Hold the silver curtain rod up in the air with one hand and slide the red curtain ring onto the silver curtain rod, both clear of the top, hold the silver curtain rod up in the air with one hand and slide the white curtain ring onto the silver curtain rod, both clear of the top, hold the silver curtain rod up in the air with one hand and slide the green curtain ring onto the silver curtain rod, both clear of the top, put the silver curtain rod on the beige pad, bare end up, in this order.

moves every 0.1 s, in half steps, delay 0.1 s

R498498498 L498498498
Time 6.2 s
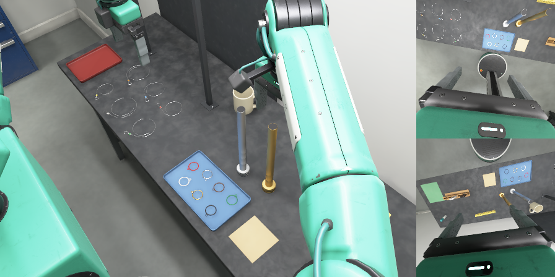C551 R521629363500600499438500579110e521588271 L441626423500600500562500421110e354588453

Re496494504
Re488482501
Re480472500
R496502500502502500460e482476500
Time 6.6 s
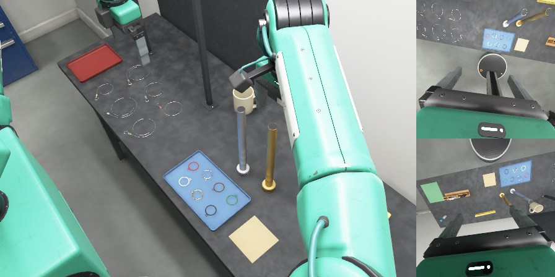C551 R521629363500600499438500579110e520586271 L441626423500600500562500421110e354588453

R491514505504508504500e494492501
R485528513507514509500e506508501
R480542518513522513500e516520498
R478550524516528518500e519528492
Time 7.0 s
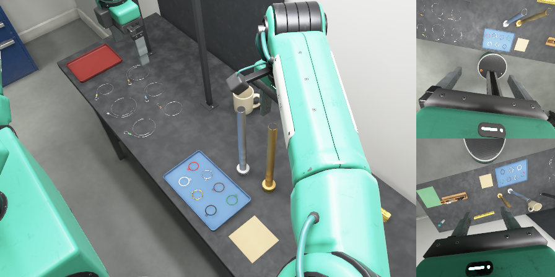C551 R519634365496600503444495583070e518584270 L441626423500600500562499421110e354588453

R475552526518530520500e521530492
R476550524518530520500e519530490
R476546524518530520500
R476546524518530520500
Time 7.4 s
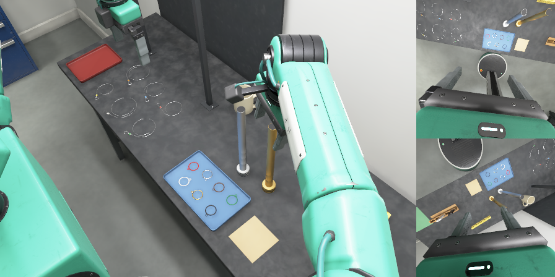C551 R515643370486598516462480590070e522589268 L441626423500600500562500421110e354588453

R478542524518530520500
R480542522518530520500
R482538522520532520500
R482538520518532520500e511522485
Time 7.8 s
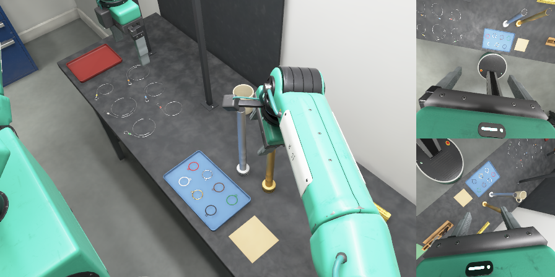C551 R510654376477591534490463592070e525595265 L441626423500600500562499421110e354588453

R482536520518530518500e509518489
R482534520518530518500e509520491
R484534521518530520500e509520491
R486532521518530520500
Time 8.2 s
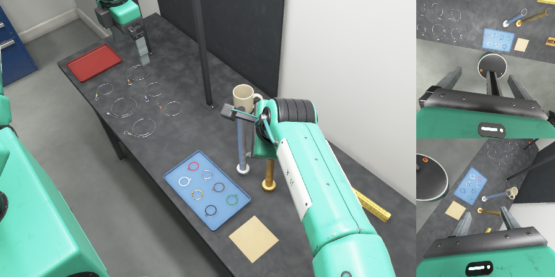C551 R507662381474582551516452586070e527599262 L441626423500600500562500421110e354588453

R486532519518530520500
R486532519518530520500
R486532519518530518500
R484532521518532518500
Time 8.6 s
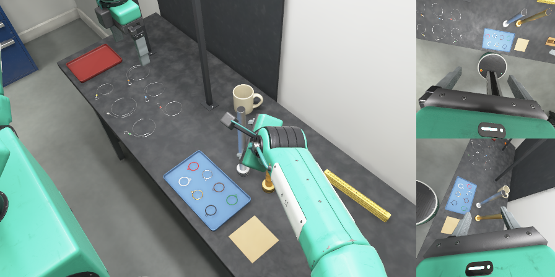C551 R504669385476571566541446573070e528602261 L441626423500600500562500421110e354588453

R484532521518532520500
R484528519516528518500
R489522513515522513500e455426574
R491514509511518511500e479470548
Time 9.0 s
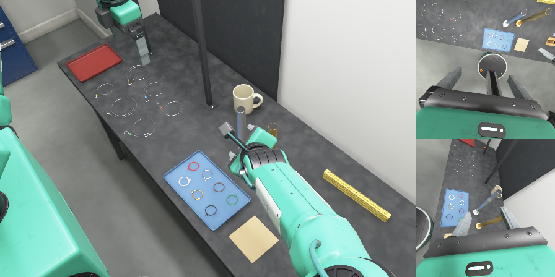C551 R502676390483560578562445555070e523590270 L442626423500600500562500421110e354588453

R495514508509516509500e504508526
R495518508509518511500e512518525
R495524512513522513500e515524536
R491530515516528518500e523540538
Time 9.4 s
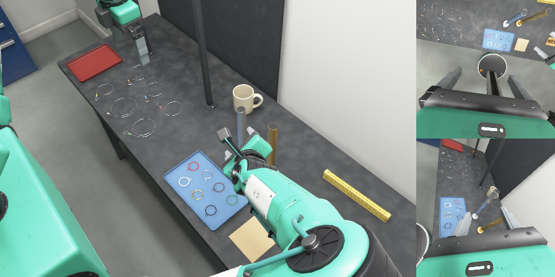C551 R501680392489553584573447542070e520587277 L441626423500600500562500421110e354588453

R488534517518530520500e528552541
R488534517518532520500e528558545
R489534515518532518500e525560551
R489536515518530518500e523566552
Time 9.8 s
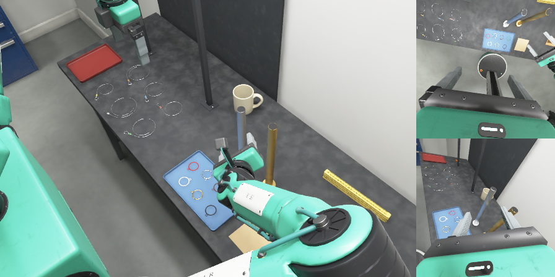C551 R499687396502541591587454518070e525596286 L441626423500600500562500421110e354588453

R488536517518530520500
R488536517518530520500
R488538517518532520500
R489542515518532520500e522614540
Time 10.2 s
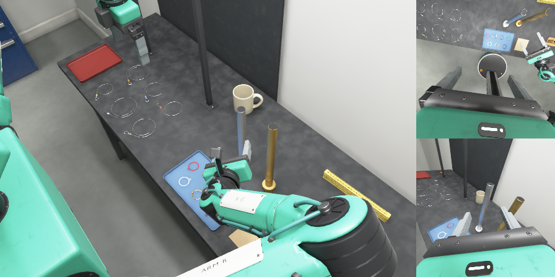C551 R497695400518531593594466493070e529610297 L441626423500600500562500421110e354588453

R486544517518530518500e524640526
R488546517518530518500e521654512
R490548517518530520500e504648520 Le504502502
R490550521518532520500
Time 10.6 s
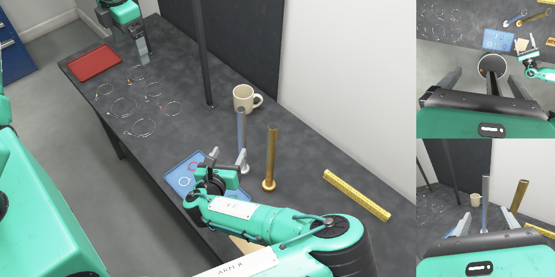C551 R494705404535523591593481469070e533637303 L441626423500600500562500421110e354588453

R489554529518530518500
R493554535517528516500
R506540539513518511500
R515522536507510507500
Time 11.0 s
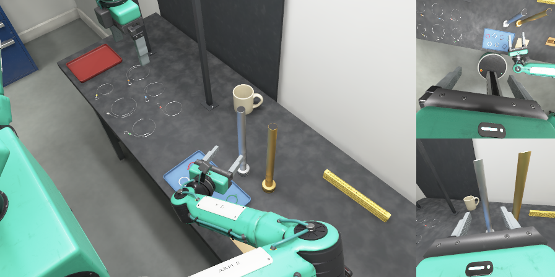C551 R493716411551518584586498448070e529660312 L441626423500600500562499421110e354588453

R510508519
R502502502
hold
hold
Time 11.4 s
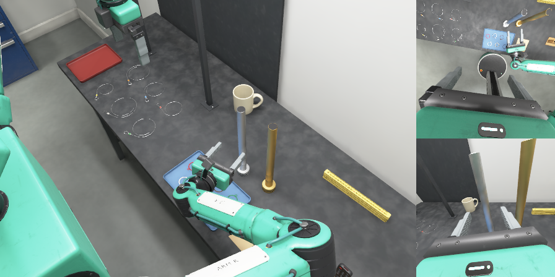C551 R495718415553517583584500446070e527665315 L441626423500600500562499421110e354588453

hold
hold
R500496496
hold
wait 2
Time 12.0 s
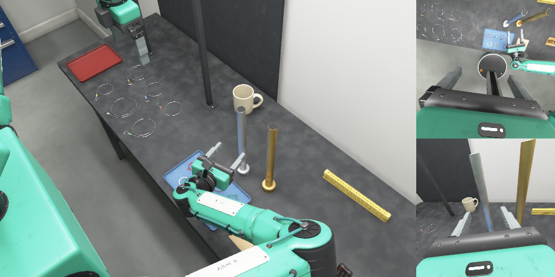C551 R495718414553518583584500446070e527664315 L441626423500600500562499421110e354588453

R507500511
R516504526
R526508543
R531510553e490494523
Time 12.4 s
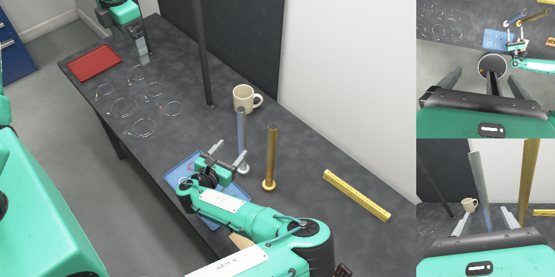C551 R497719418553517583584500446070e527664316 L441626423500600500562499421110e354588453

R535508556
R533508551
R528506543
R521504530500500500460 L500502496500500500460
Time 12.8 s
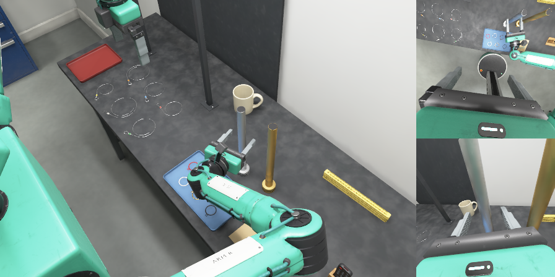C551 R504721430553517583584500446070e524664320 L441626423500600500562499421110e354588453

R511502515500500500460 L502520496500504500460
R502500502500500500460 L504546498500510500460
R500498498500500500460 L510576503500514500465e510528519
R500498498500500500470 L513598507500518500500e516534522
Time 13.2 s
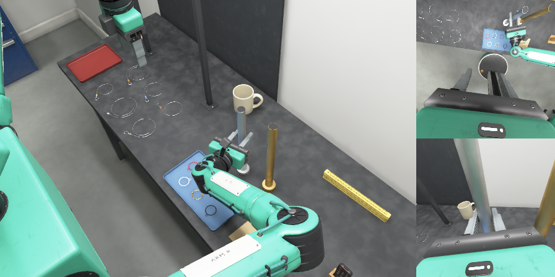C551 R506722434553517583584500446030e523665322 L442633424500600500558499418054e355590454

L515610507500522500500e520540524
R500496496 L513612507500522500500e522544526
R498478496500496500500 L514612505500522500500e526546525
R498454498500494500500 L516612505500522498500e528546523
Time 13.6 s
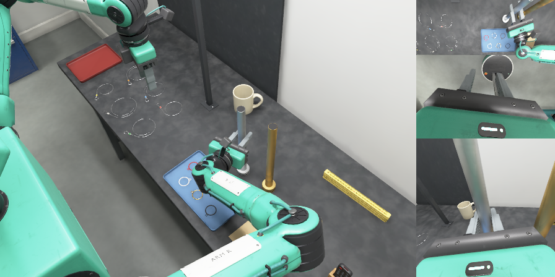C551 R506722434553518583584500446025e523665322 L445656426500600499545499411048e358598459

R494422495502492500500 L514612505502522498500e530546521
R487406489502488498500 L514612505502522498500e532546519
R465418467502484498500 L514612505500522500500e535546517
R443446444500480498500 L516612505500522500500e539548516
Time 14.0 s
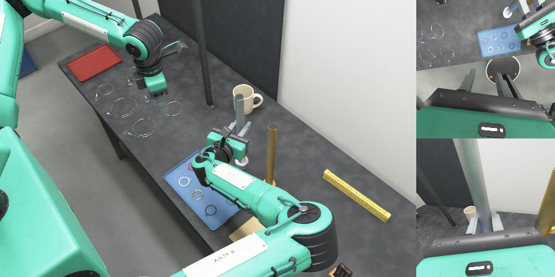C551 R504706432547518587588500453025e527655319 L449681428500600500530500405048e364607464

R435474424500478500500 L515612507500522500500e537550516
R444488412502476500500 L513612507500522498500e539552512
R463498402502472500500 L515612507500522498500e541552510
R486500394502466500500 L515610507500522498500e541556508
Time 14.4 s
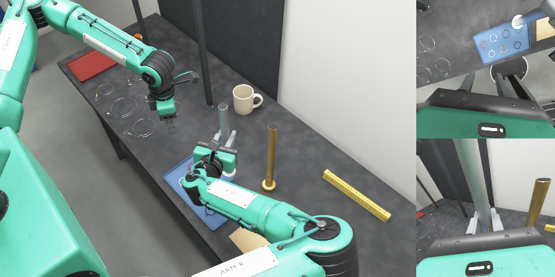C551 R492702416532518593595500468025e532649308 L452705431500600499515499401048e371617466

R506498392500464500500 L516610505500522500500e544556506
R520498391500462498500 L516612505502520500500e548558503
R528498396500462498500 L515612507502520498500
R532500399500464498500 L513610509500520498500e530580503
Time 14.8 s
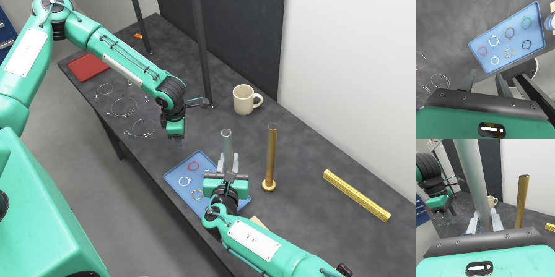C551 R494701395507517598600501493025e538645281 L456729432499600500499500400048e380629468

R526500416500470498500 L509588507500518498500e522578500
R522502434500476498500 L506570505500512500500e522556498
R519500448500480500500e473544399 L506558505500510500500e524538496
R519500450500482500500e470542411 L507554507500510498500e524530496
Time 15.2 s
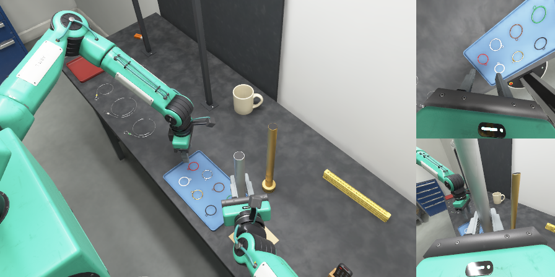C551 R499701379487517598599501513025e536648250 L458747434499600499488499401048e385643468

R516504453500486498500e475530427 L504550502
R516498461500488498500e486494458 L502540502502504498500
R507498472500490498500e495480487 L498530500
R501498488e500486498 L498514502500502500500
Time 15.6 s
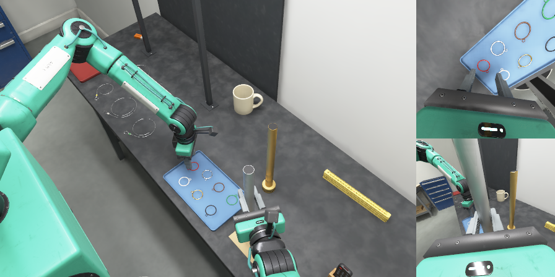C551 R503702371479517596598500522025e531653235 L459756435500600500483500401048e389648467

R496498498500498500500e501498508
Re503496508 L498498500
hold
L498498498
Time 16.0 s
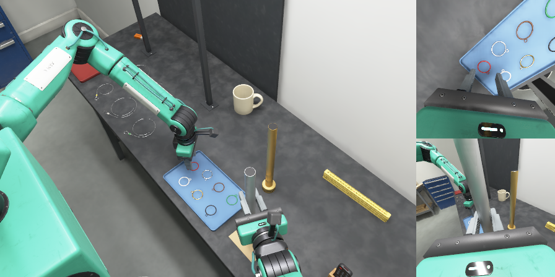C551 R503702369476517596597500524025e531651234 L459758435500600500483500402048e390649466

hold
hold
R496496502
R494496503 L496496500
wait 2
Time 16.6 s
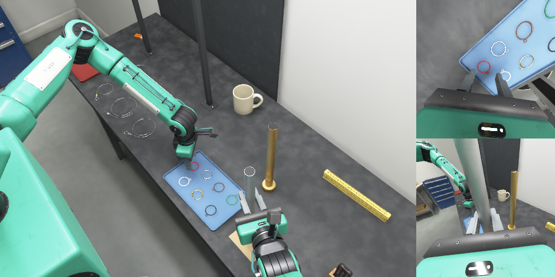C551 R503702370476517596597500524025e531651235 L459758435500600500483500402048e390649467

hold
L500516502
L503534506
L502544504
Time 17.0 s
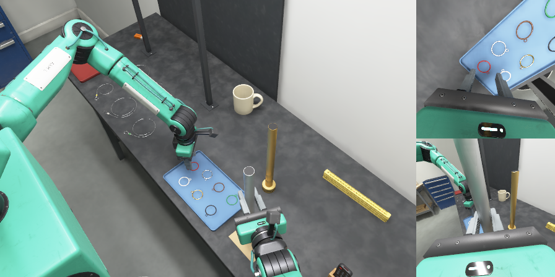C551 R503702370476517596597500524025e531651235 L459759435500600500483500402048e390650466

L502540502
L498528500
L498512500
L498502500
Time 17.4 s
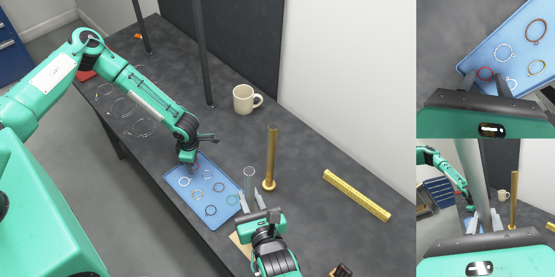C551 R503702370476517596597500524025e531651235 L460767436499600500483500402048e392655465

L498502500500500500486
hold
hold
hold
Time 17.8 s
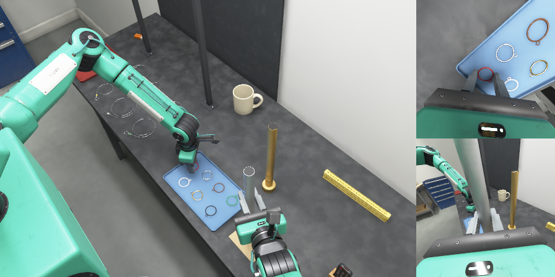C551 R503702370476517596597500524025e531651235 L460767436500600500483500402037e392656465

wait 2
L498480498
L500454496
L507422485500496498500e493458505
L515404469500492500500e508444501
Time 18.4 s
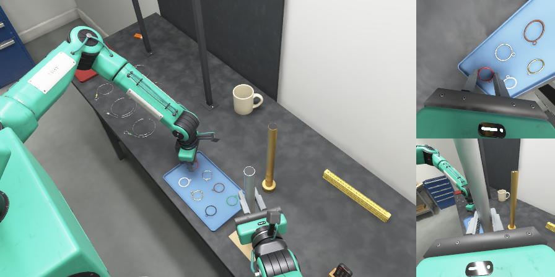C551 R503702370476517596597500524025e531651235 L460763436500600500483500402037e391653466

L524396456500490500500
L531400447500490502500
L535402445500490500500
L533404445500488500500e534454485
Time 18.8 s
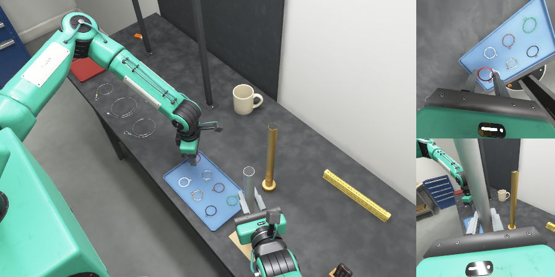C551 R503702370476517596597500524025e531651235 L465743427500600500489500401037e393642466

L531402445500488500500e534448483
L534402443500488500500e540450478
L534404443500488500500e536450477
L533404445498488500500e534450475
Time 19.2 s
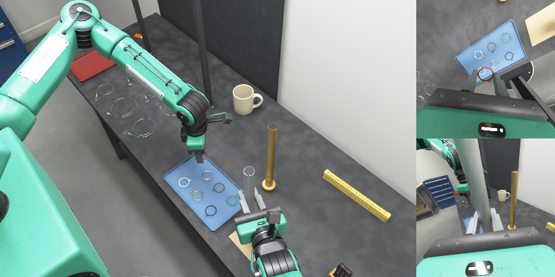C551 R503702370476517596597500524025e531651235 L473723416500600500497500400037e400632462

L533402445498488500500
L533402445500488500500
L531404445500488500500
L531404445500488500500
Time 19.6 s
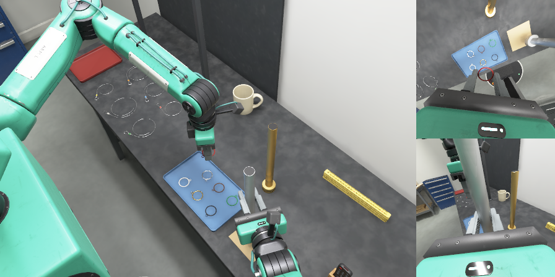C551 R503702370476517596597500524025e531651235 L480703404500600500506500400037e407621456

L531404445500488500500e538450459
L533402445500490500500e536448455
L533402445500488500500e535450453
L534406443500488500500e537456451
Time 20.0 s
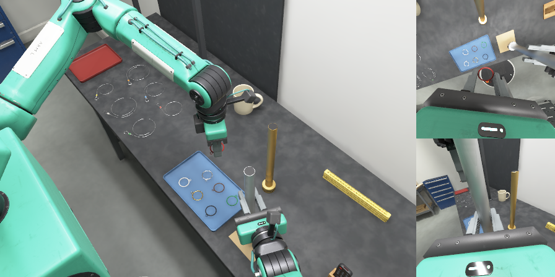C551 R503702370476517596597500524025e531651235 L487683392500600500514500401037e414610448

L538412437500488500500e543460444
L543424428500488498500e548466436
L548444418500486498500e557476427
L550464414500488500500e561486423
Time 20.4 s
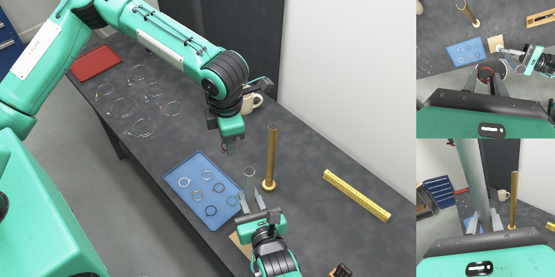C551 R503702370476517596597500524025e531652235 L496665379500600500523500403037e423601437

L543482426500490500500e555496433
L531494445500494498500e539502451
L515500473498496498500e520504476
hold
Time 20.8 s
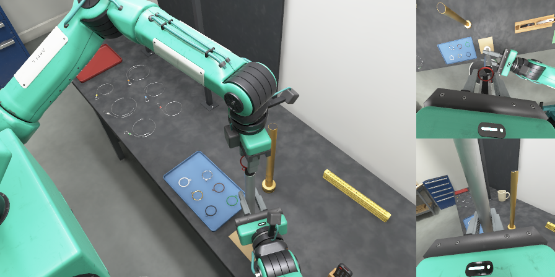C551 R503702369476517596597500524025e531652235 L505660363499600501530501405037e433599423

hold
hold
L492502501
L488506501
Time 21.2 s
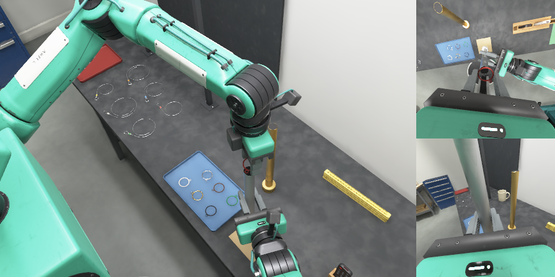C551 R503702370476517596597500524025e531652235 L506660363500600499531500405037e434599422

L488512503
L492516503
L496518502
L496520500
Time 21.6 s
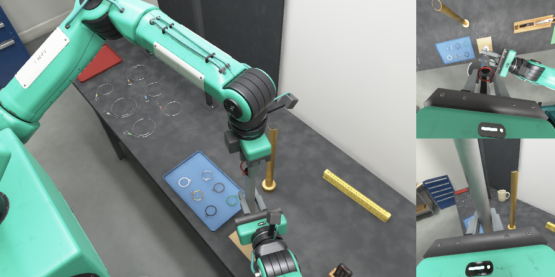C551 R503702369476517596597500524025e531651235 L505663363500600500531500405037e434600423

L496526500
L496534500
L496548500
L496562502e514526501
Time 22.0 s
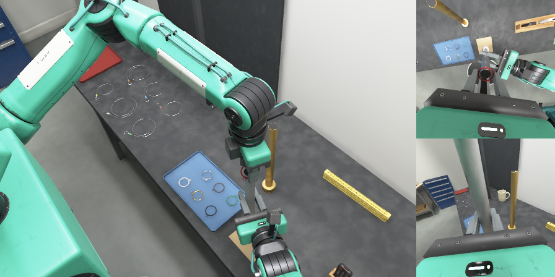C551 R503702369476517596597500524025e531652235 L505669363500600500531500405037e435603424

L496566502
L496558500500500498510
L494534499
L496510500
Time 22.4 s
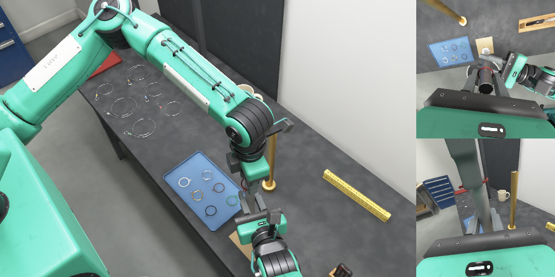C551 R503702370476517596597500524025e531651235 L505682363500600500531500405047e437608425

hold
L496498500
hold
hold
L496476500
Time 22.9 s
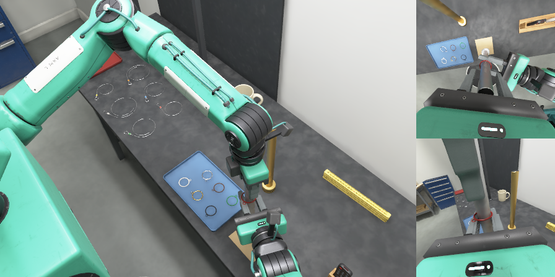C551 R503702369476517596597500524025e531651235 L505683363500600500531500405047e437609425

L496452500
L496420500e489468493
L493404505e483458492
L478408524
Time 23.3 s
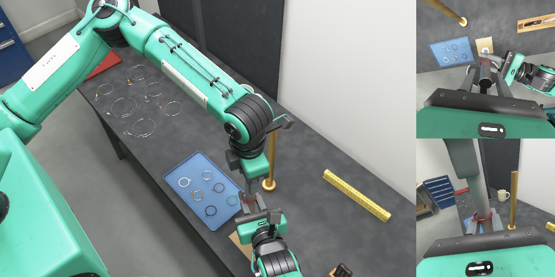C551 R503702370476517596597500524025e531651235 L504675363500600500531500405047e436605425

L458434544
L440478565
L431518574500500502500e442506565
L433554570e448520563
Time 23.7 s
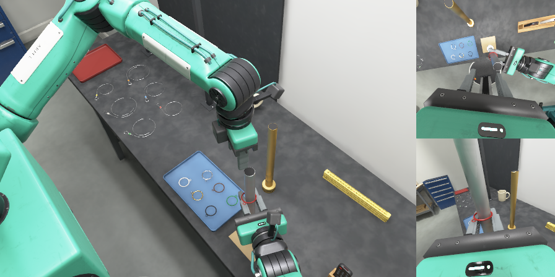C551 R503702369476517596597500524025e531651235 L497661371501600500531500405047e426599432

L442572559e459532556
L449586547e469540549
L454590544e474544544
L456592542e476546540
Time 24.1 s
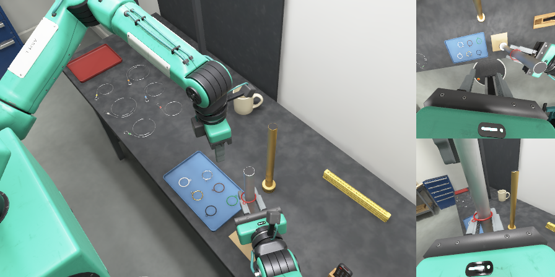C551 R503702370476517596597500524025e531651235 L486676384500600500531500405047e416604444

L456594544e476550538
L456594544e475548536
L456594542e475548534
L458594542e475550532
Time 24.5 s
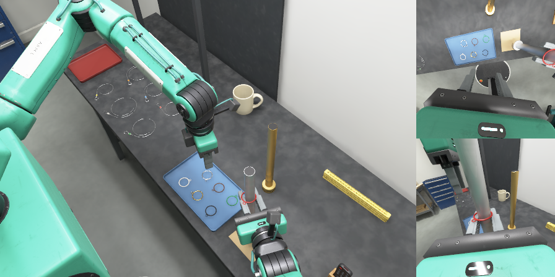C551 R503702370476517596597500524025e531651235 L477696393500600500531500405047e410614452

L458594542e475552530
L458594542e473550528
L458592542500502500500e473552526
L458592542e474554524
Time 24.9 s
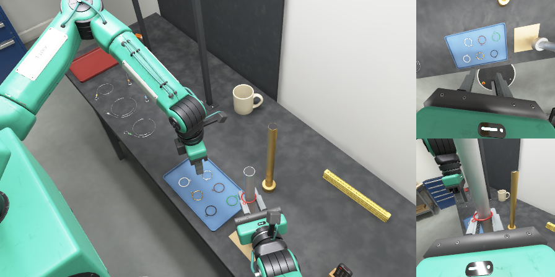C551 R503702370476517596597500524025e531651235 L469716402500600500531500405047e405624458

L456594542e470552523
L456594542e474552518
L458592542e468558519
L460592542e460578520
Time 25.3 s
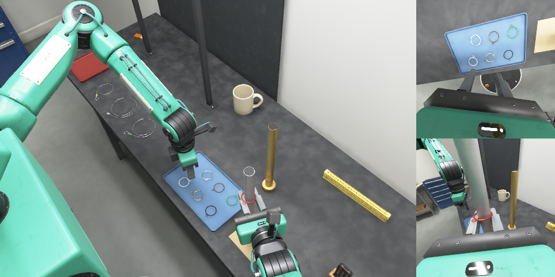C551 R503702370476517596597500524025e531652235 L461736411500600500530500405047e399635463

Re502500504 L460590540e458576516
L467572533
L476550524
L487526511
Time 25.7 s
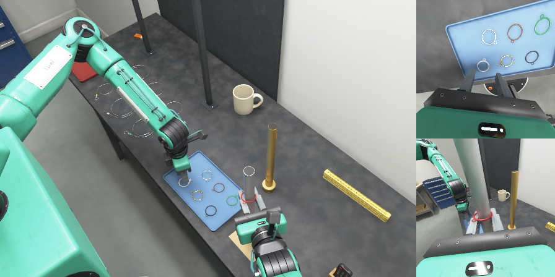C551 R503702370476517596597500524025e531652234 L453754419499600500531500405047e391648466

hold
hold
hold
hold
L498516496e500526498
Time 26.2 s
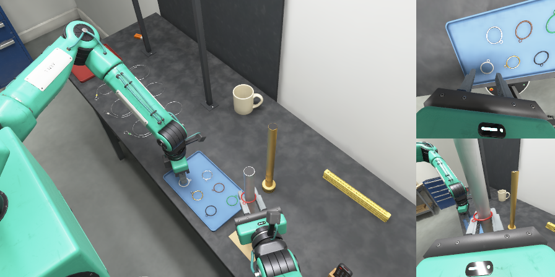C551 R503702370476517596597500524025e531652234 L452758421500600500531500405047e390650466

L501536492e496548498
L499546494
L498540498
L498528498
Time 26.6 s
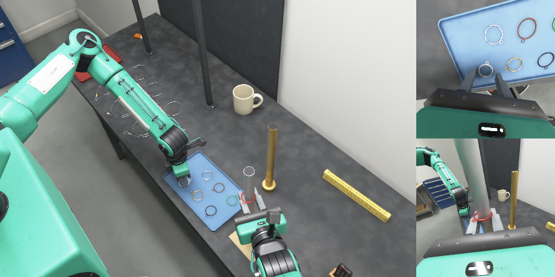C551 R503702370476517596597500524025e531652234 L452764420499600500531500405047e390657466

L498512500
L498502500
L498502500500500500487
hold
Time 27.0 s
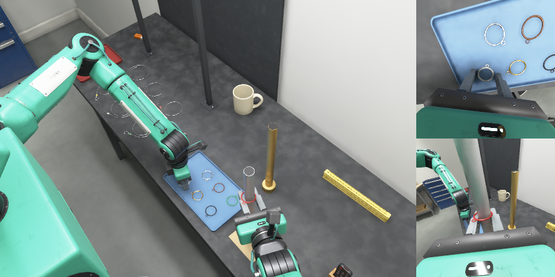C551 R503702370476517596597500524025e531652234 L452768420500600500531500405047e390660465

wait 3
L496502500500500500496
hold
hold
L498480498
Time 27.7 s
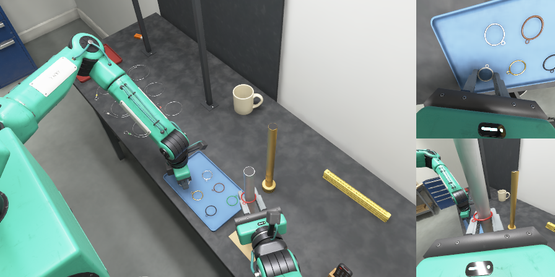C551 R503702370476517596597500524025e531652234 L452768420500600500531500405037e390660465

L498456496
L509424489
L518404480e508450503
L527396468e524444496
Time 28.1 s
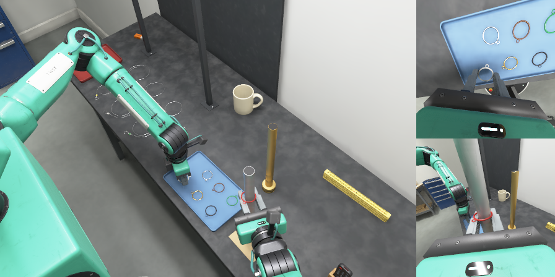C551 R503702370476517596597500524025e531652234 L453757418500600500531500405037e389656466

L534400461e535446491
L538402457e537450487
L538402457e538454485
L538402459e538452483
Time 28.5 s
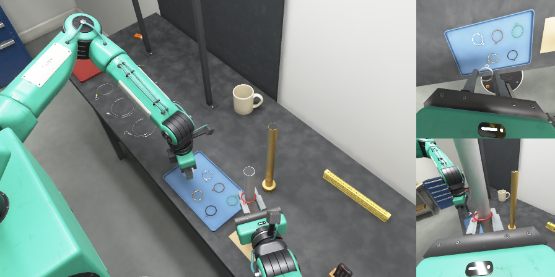C551 R503702370476517596597500524025e531652234 L461736410500600500531500405037e395644465

L536402459e536450481
L536400457
L536402457
L538400459
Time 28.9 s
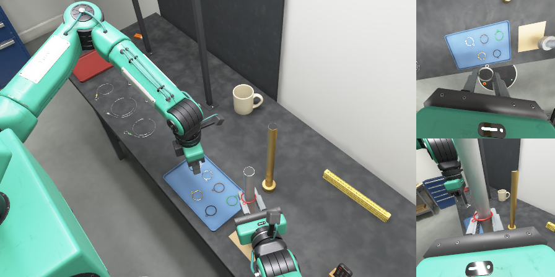C551 R503702370476517596597500524025e531652234 L469715402500600500531500405037e402633461

L538402459e537452473
L536402459e537448469
L538402459e535448467
L536402459
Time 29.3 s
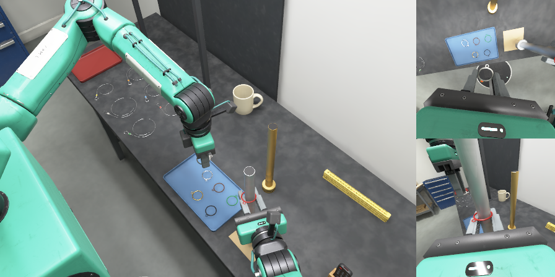C551 R503702370476517596597500524025e531652234 L477695393499600500530500405037e409623456

L536402459
L538402457
L540404456e537454453
L545412450
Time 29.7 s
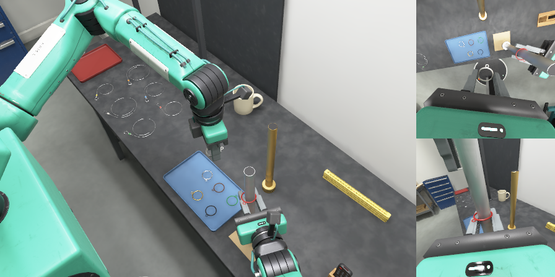C551 R503702370476517596597500524025e531652234 L486674384499600500530500405037e416613448

L552424443
L561446433
L563466430502498498500e565486424
L554484439e554492435
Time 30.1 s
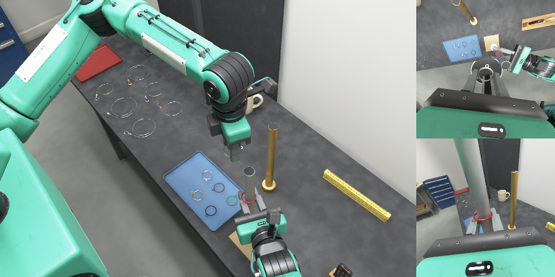C551 R503702369476517596597500524025e531652234 L498661371499600500530500405037e427606436

L538494455500500498500e539500451
L516498477
L503498494
hold
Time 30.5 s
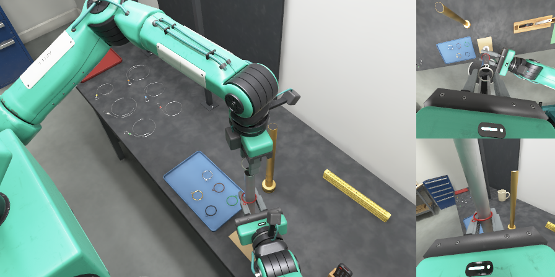C551 R503702369476517596597500524025e531652234 L505659363499600500531500405037e435604425

L496500502
hold
hold
L494508499
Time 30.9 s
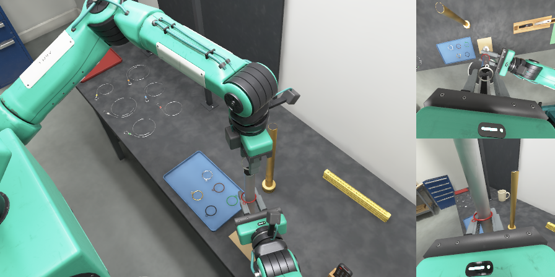C551 R503702369476517596597500524025e531652234 L505659363500600500531500405037e435605425

L492520501
L494530501
L496532502
L496534500
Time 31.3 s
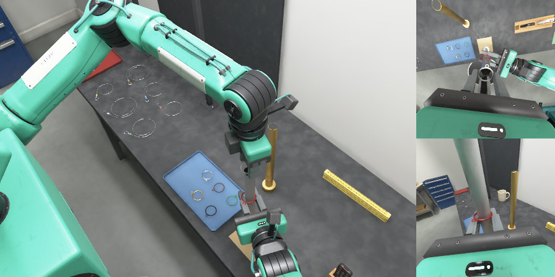C551 R503702370476517596597500524025e531652234 L505664363500600500531500405037e435606426

L496538500
L496550500e510522503
L496560502
L496564500
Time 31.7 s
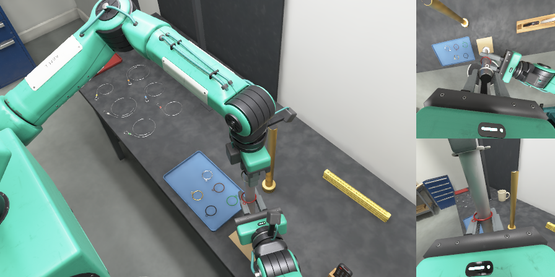C551 R503702369476517596597500524025e531652234 L505674363500600500531500405037e437610427

L496560500500500500510
L496534500
L496510502
hold
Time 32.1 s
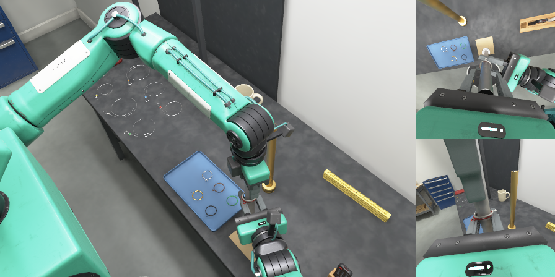C551 R503702370476517596597500524025e531652234 L505684363499600500531500405047e439616428

hold
L496498500
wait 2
L496478500
L496454500
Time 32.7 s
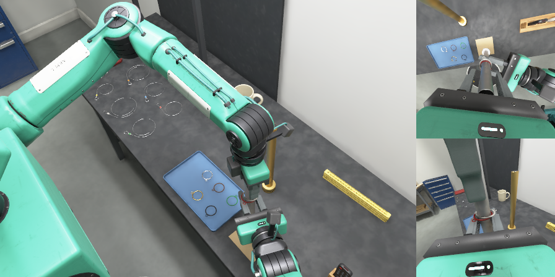C551 R503702369476517596597500524025e531652234 L505684363499600500531500405047e439616428

L498422502e489462493
L495406506e485454493
L488408525e475460508
L479430550e465476529
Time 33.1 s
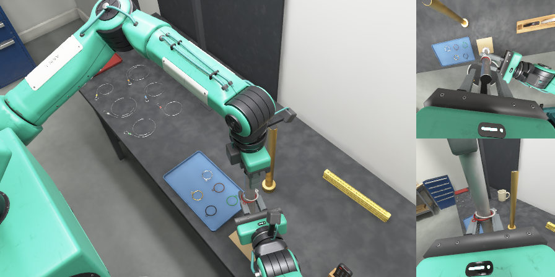C551 R503702370476517596597500524025e531652234 L505670364500600500531500405047e436609427

L473474576e457496548
L469518590e456518558
L472558580e464538557
L476582560e476546546
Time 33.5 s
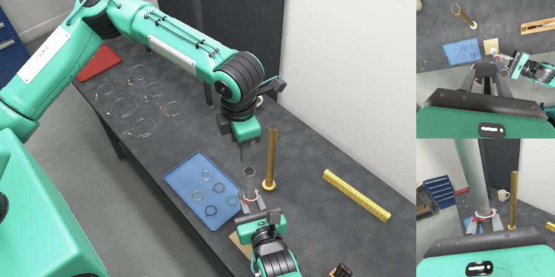C551 R503702370476517596597500524025e531652234 L500664377500600500531500405047e427607436

L482596540e487550535
L485600531500500500500e493552528
L485604527e496554524
L485604529e496556522
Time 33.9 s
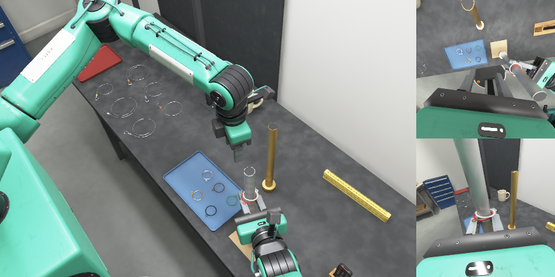C551 R503702369476517596597500524025e531652234 L497683388500600500531500405047e423617444

L485604529e498558518
L487602527e498558516
L488604525e499556512
L488604523
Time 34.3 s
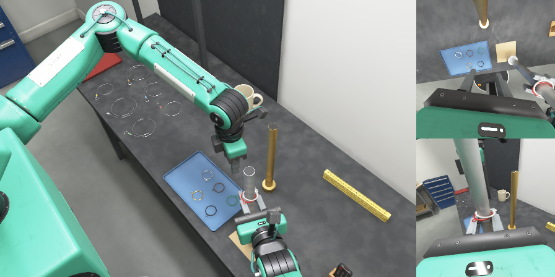C551 R503702370476517596597500524025e531652234 L495705394500600500531500405047e423628448

L488604519
L490604517
L493606513e508560499
L493606509e509560493
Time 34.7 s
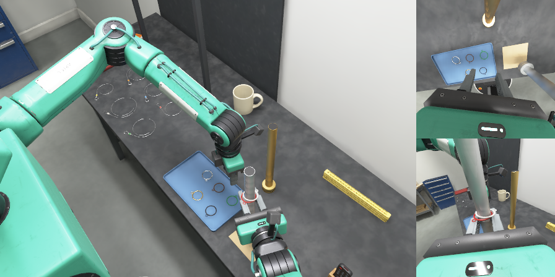C551 R503702369476517596597500524025e531652234 L493728398499600500531500405047e423641450

L493606505e513562487
L494602501e509564487
L496582502e511554485
L498554502
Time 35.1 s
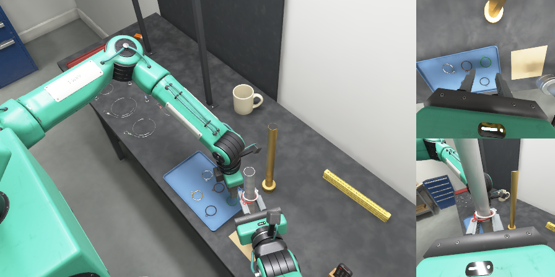C551 R503702369476517596597500524025e531652234 L493750399499600500531500405047e425654448

L498528500
hold
hold
hold
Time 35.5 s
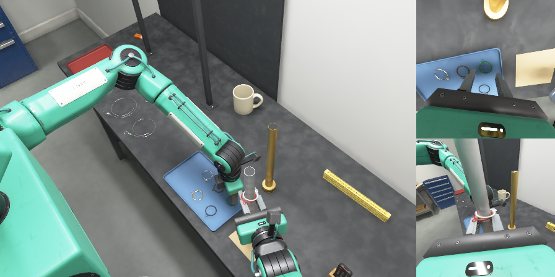C551 R503702370476517596597500524025e531652234 L493758399500600500531500405047e426658446

hold
L498518500
L500536500
L498546500
L498540500
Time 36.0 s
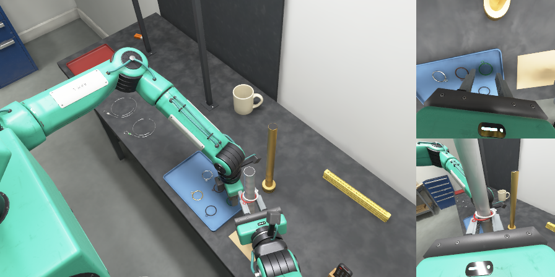C551 R503702369476517596597500524025e531652234 L493762399500600500531500405047e426661445

L496526500
L498510500
hold
hold
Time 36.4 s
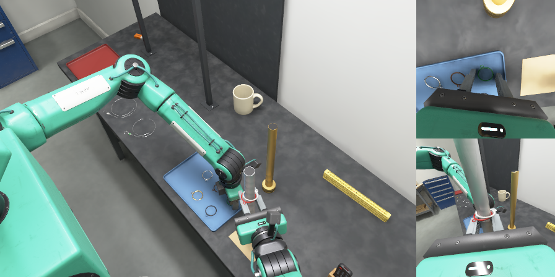C551 R503702369476517596597500524025e531652234 L493767399500600500531500405047e426665444

hold
L498504502500502500487
hold
L496504500500500500500
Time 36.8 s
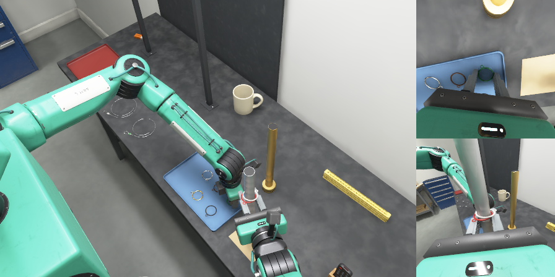C551 R503702369476517596597500524025e531652234 L493767400500600500530500405037e426665444

hold
hold
hold
L496484500e504484500
L496458500e504472504
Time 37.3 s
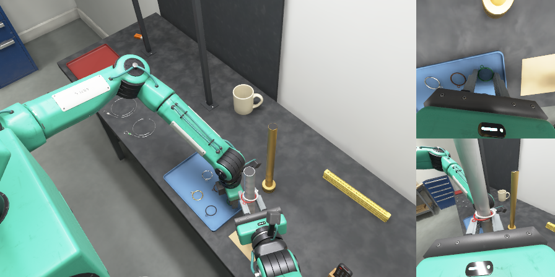C551 R503702369476517596597500524025e531652234 L493767400500600500530500405037e426665444

L500424500e493454515
L496402500e488446519
L496388502e490436517
L498386500e489438515
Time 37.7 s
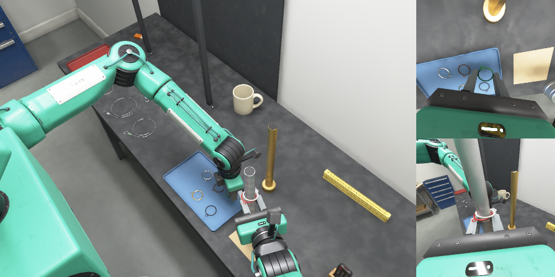C551 R503702370476517596597500524025e531652234 L493751400500600500531500405037e425656447

L500388496e493440511
L501388492e491438507
L501392486e498444500
L506386482e500442496
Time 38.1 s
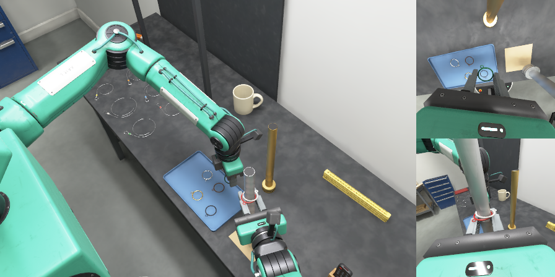C551 R503702370476517596597500524025e531652234 L493728398500600500531500405037e423642450

L504390480e503444492
L504392478e503444488
L506392474
L507392472
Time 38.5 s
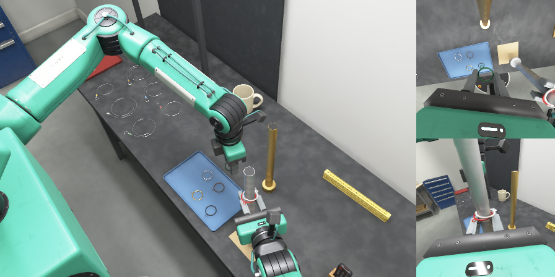C551 R503702370476517596597500524025e531652234 L495705394500600500530500405037e422630449

L506392474
L506392474e506446478
L507392472e506444474
L507394469e511450471
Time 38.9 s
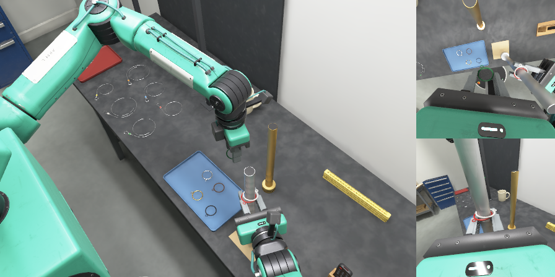C551 R503702370476517596597500524025e531652234 L497683388500600500530499405037e423619445

L510400459e518456463
L515410445e529458452
L521434424e542468442
L524460412e550480434
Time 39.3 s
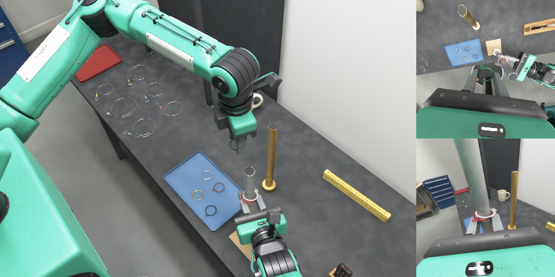C551 R503702370476517596597500524025e531652234 L500665380500600500530500405037e426608438

L521482424
L515492445
L505498472
hold
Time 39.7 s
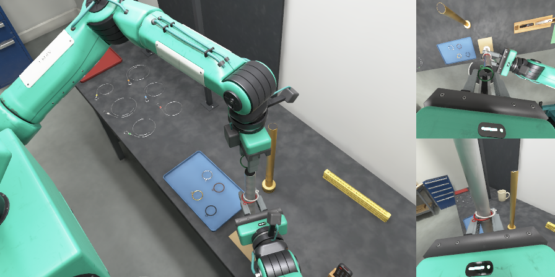C551 R503702369476517596597500524025e531652234 L505660364500600500530500405037e434605426

hold
hold
L498508498
L498518496
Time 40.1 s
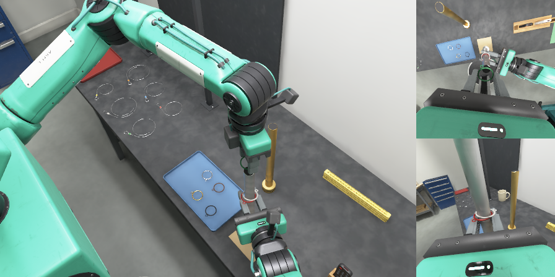C551 R503702370476517596597500524025e531652234 L505660364500600499530499405037e435605426

L496526498
L496528502
L494532501
L494538501
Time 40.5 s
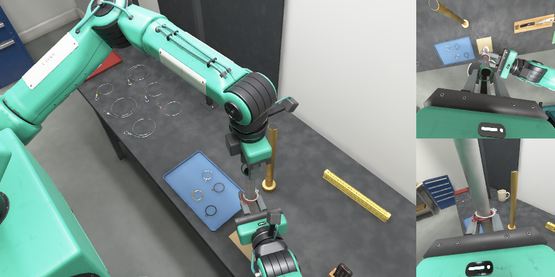C551 R503702369476517596597500524025e531652234 L505665363500600499530500405037e436607426

L496550500e508520501
L498560500
L496564500
L494558499500500500510
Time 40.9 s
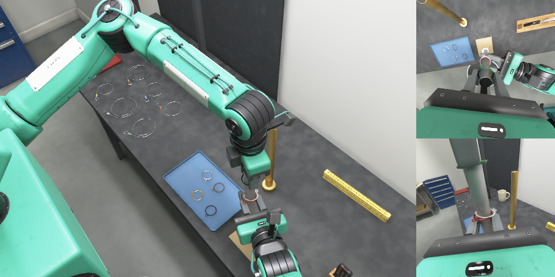C551 R503702369476517596597500524025e531652234 L505677363500600500530500405037e437612427

L496534502
L496512500
hold
hold
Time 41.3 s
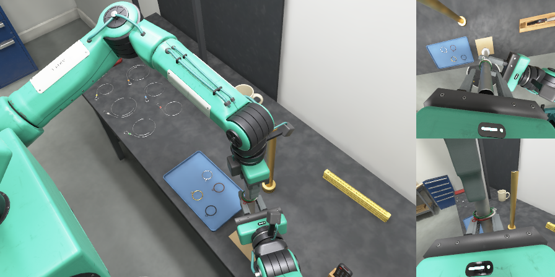C551 R503702370476517596597500524025e531652234 L505684363500600500530500405047e438616428

hold
hold
L496478502500500500533
L496454502
L498426502e491464493
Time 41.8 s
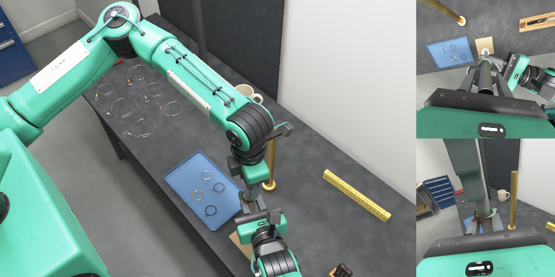C551 R503702370476517596597500524025e531652234 L505683363500600500530500405059e438616428

R496500502 L496406500e489454489
R499516506 L496394500e489452485
R505536511 L496400500
R509554513 L498418502
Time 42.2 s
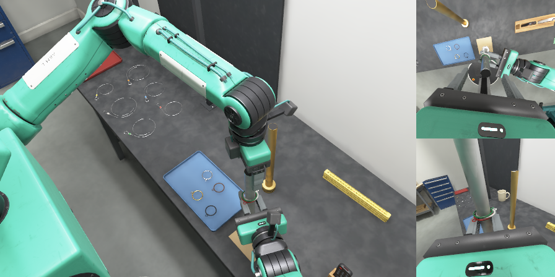C551 R503703370476517596597500524025e531653235 L505665363500600500530500405080e435606426

R511562513 L498442502500498500500
R505560509 L498470500
R500552502 L496488500
R496540500
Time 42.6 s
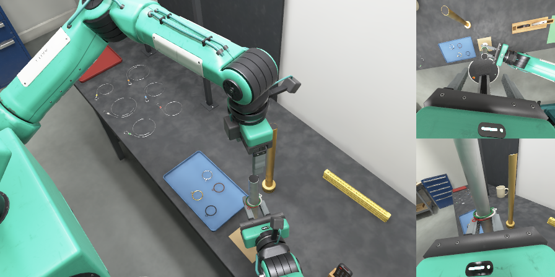C551 R506715372476517596597500525025e533658242 L505652363500600500531500405080e434602424

R494526499
R496512500
hold
hold
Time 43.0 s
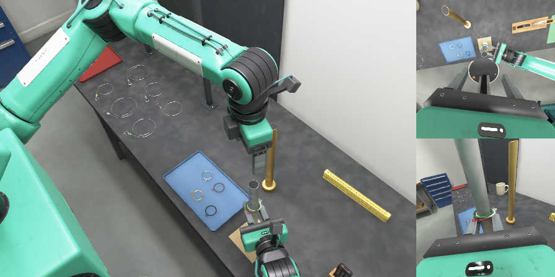C551 R505721372476517596597500524025e533661243 L505652363500600500531500405080e434601424

hold
R498506500498500500510 L498498500
R496506500498500498506
R496504500
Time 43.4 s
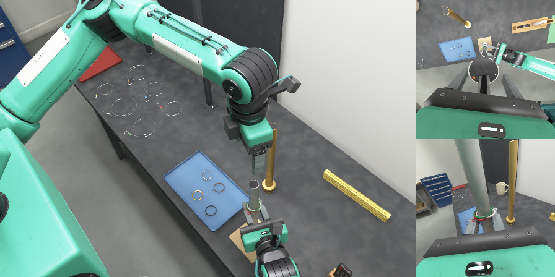C551 R506722372476517595597501524035e533661244 L505652363500600500531500405080e434602424

R496516500
R496538500498500500500e504512520
R498566500494500499500e505522533
R498588502492500499500e502536538
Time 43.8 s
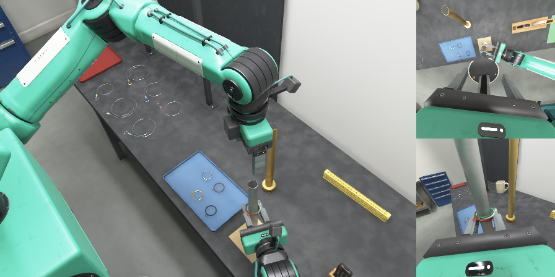C551 R505726372476518595597500524031e533663245 L505652363500600500531500405080e434601424

R498600500492500497500e500542540
R496598500492500497500
R496578500492502497500
R496556500494502497540
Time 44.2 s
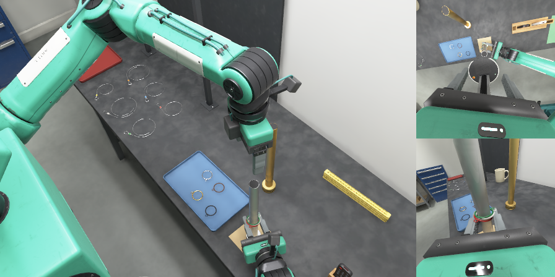C551 R506746372476523594597500525031e533671253 L505652363500600500531500405080e434601424

R498528500496500500540
R498508500498500500540
R498498500500500500526
hold
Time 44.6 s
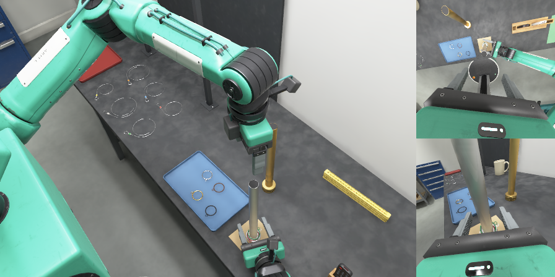C551 R506754372477526594597500524072e533674255 L505652363500600500531500405080e434601424

hold
R498496498
R502494484
R505488466
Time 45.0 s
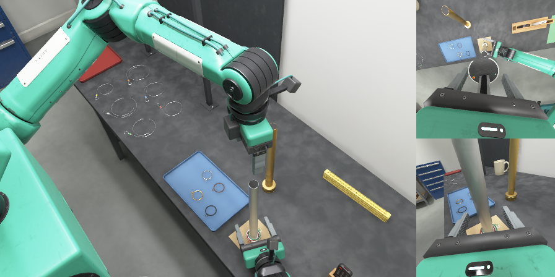C551 R506754372476526594597500524080e533674255 L505652363500600500531500405080e434601424

R512480441
R517472421
R518462413
R518450417e484448418
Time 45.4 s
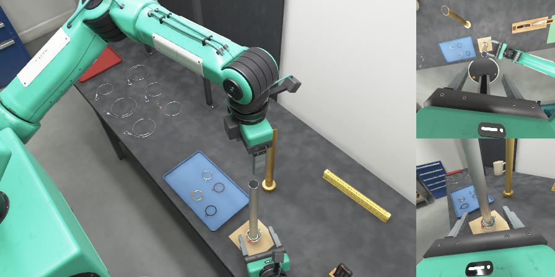C551 R508750361477526594597500524080e532668246 L505652363500600500531500405080e434601424

R515440425
R515440431
R509450447e477460442
R505464464e478480454
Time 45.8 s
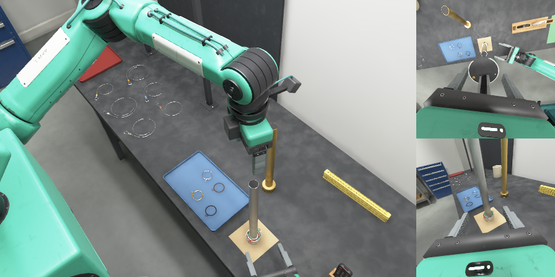C551 R512739344477526594597500524080e528657229 L505652363500600500531500405080e434601424

R502482482
R501492494
hold
hold
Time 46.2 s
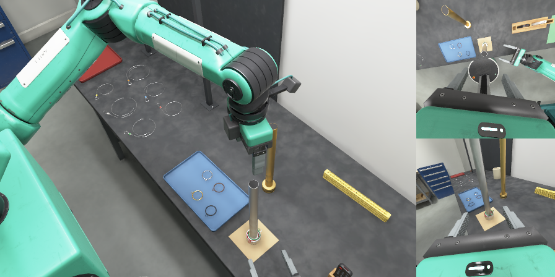C551 R514735339477526594597500524080e525654222 L505652363500600500531500405080e434602424

hold
hold
hold
hold
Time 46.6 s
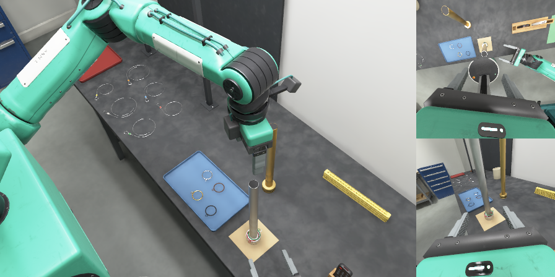C551 R514735339477526594597500524080e525654222 L505652363500600500531500405080e434602424

hold
hold
hold
hold
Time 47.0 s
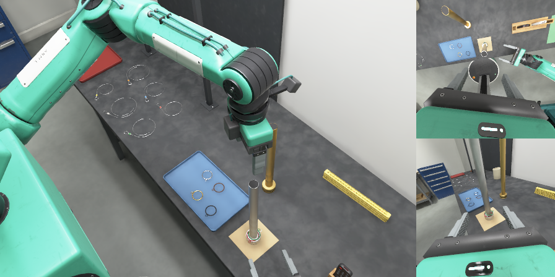C551 R514735339477526594597500524080e525654222 L505652363500600500531500405080e434602424

done
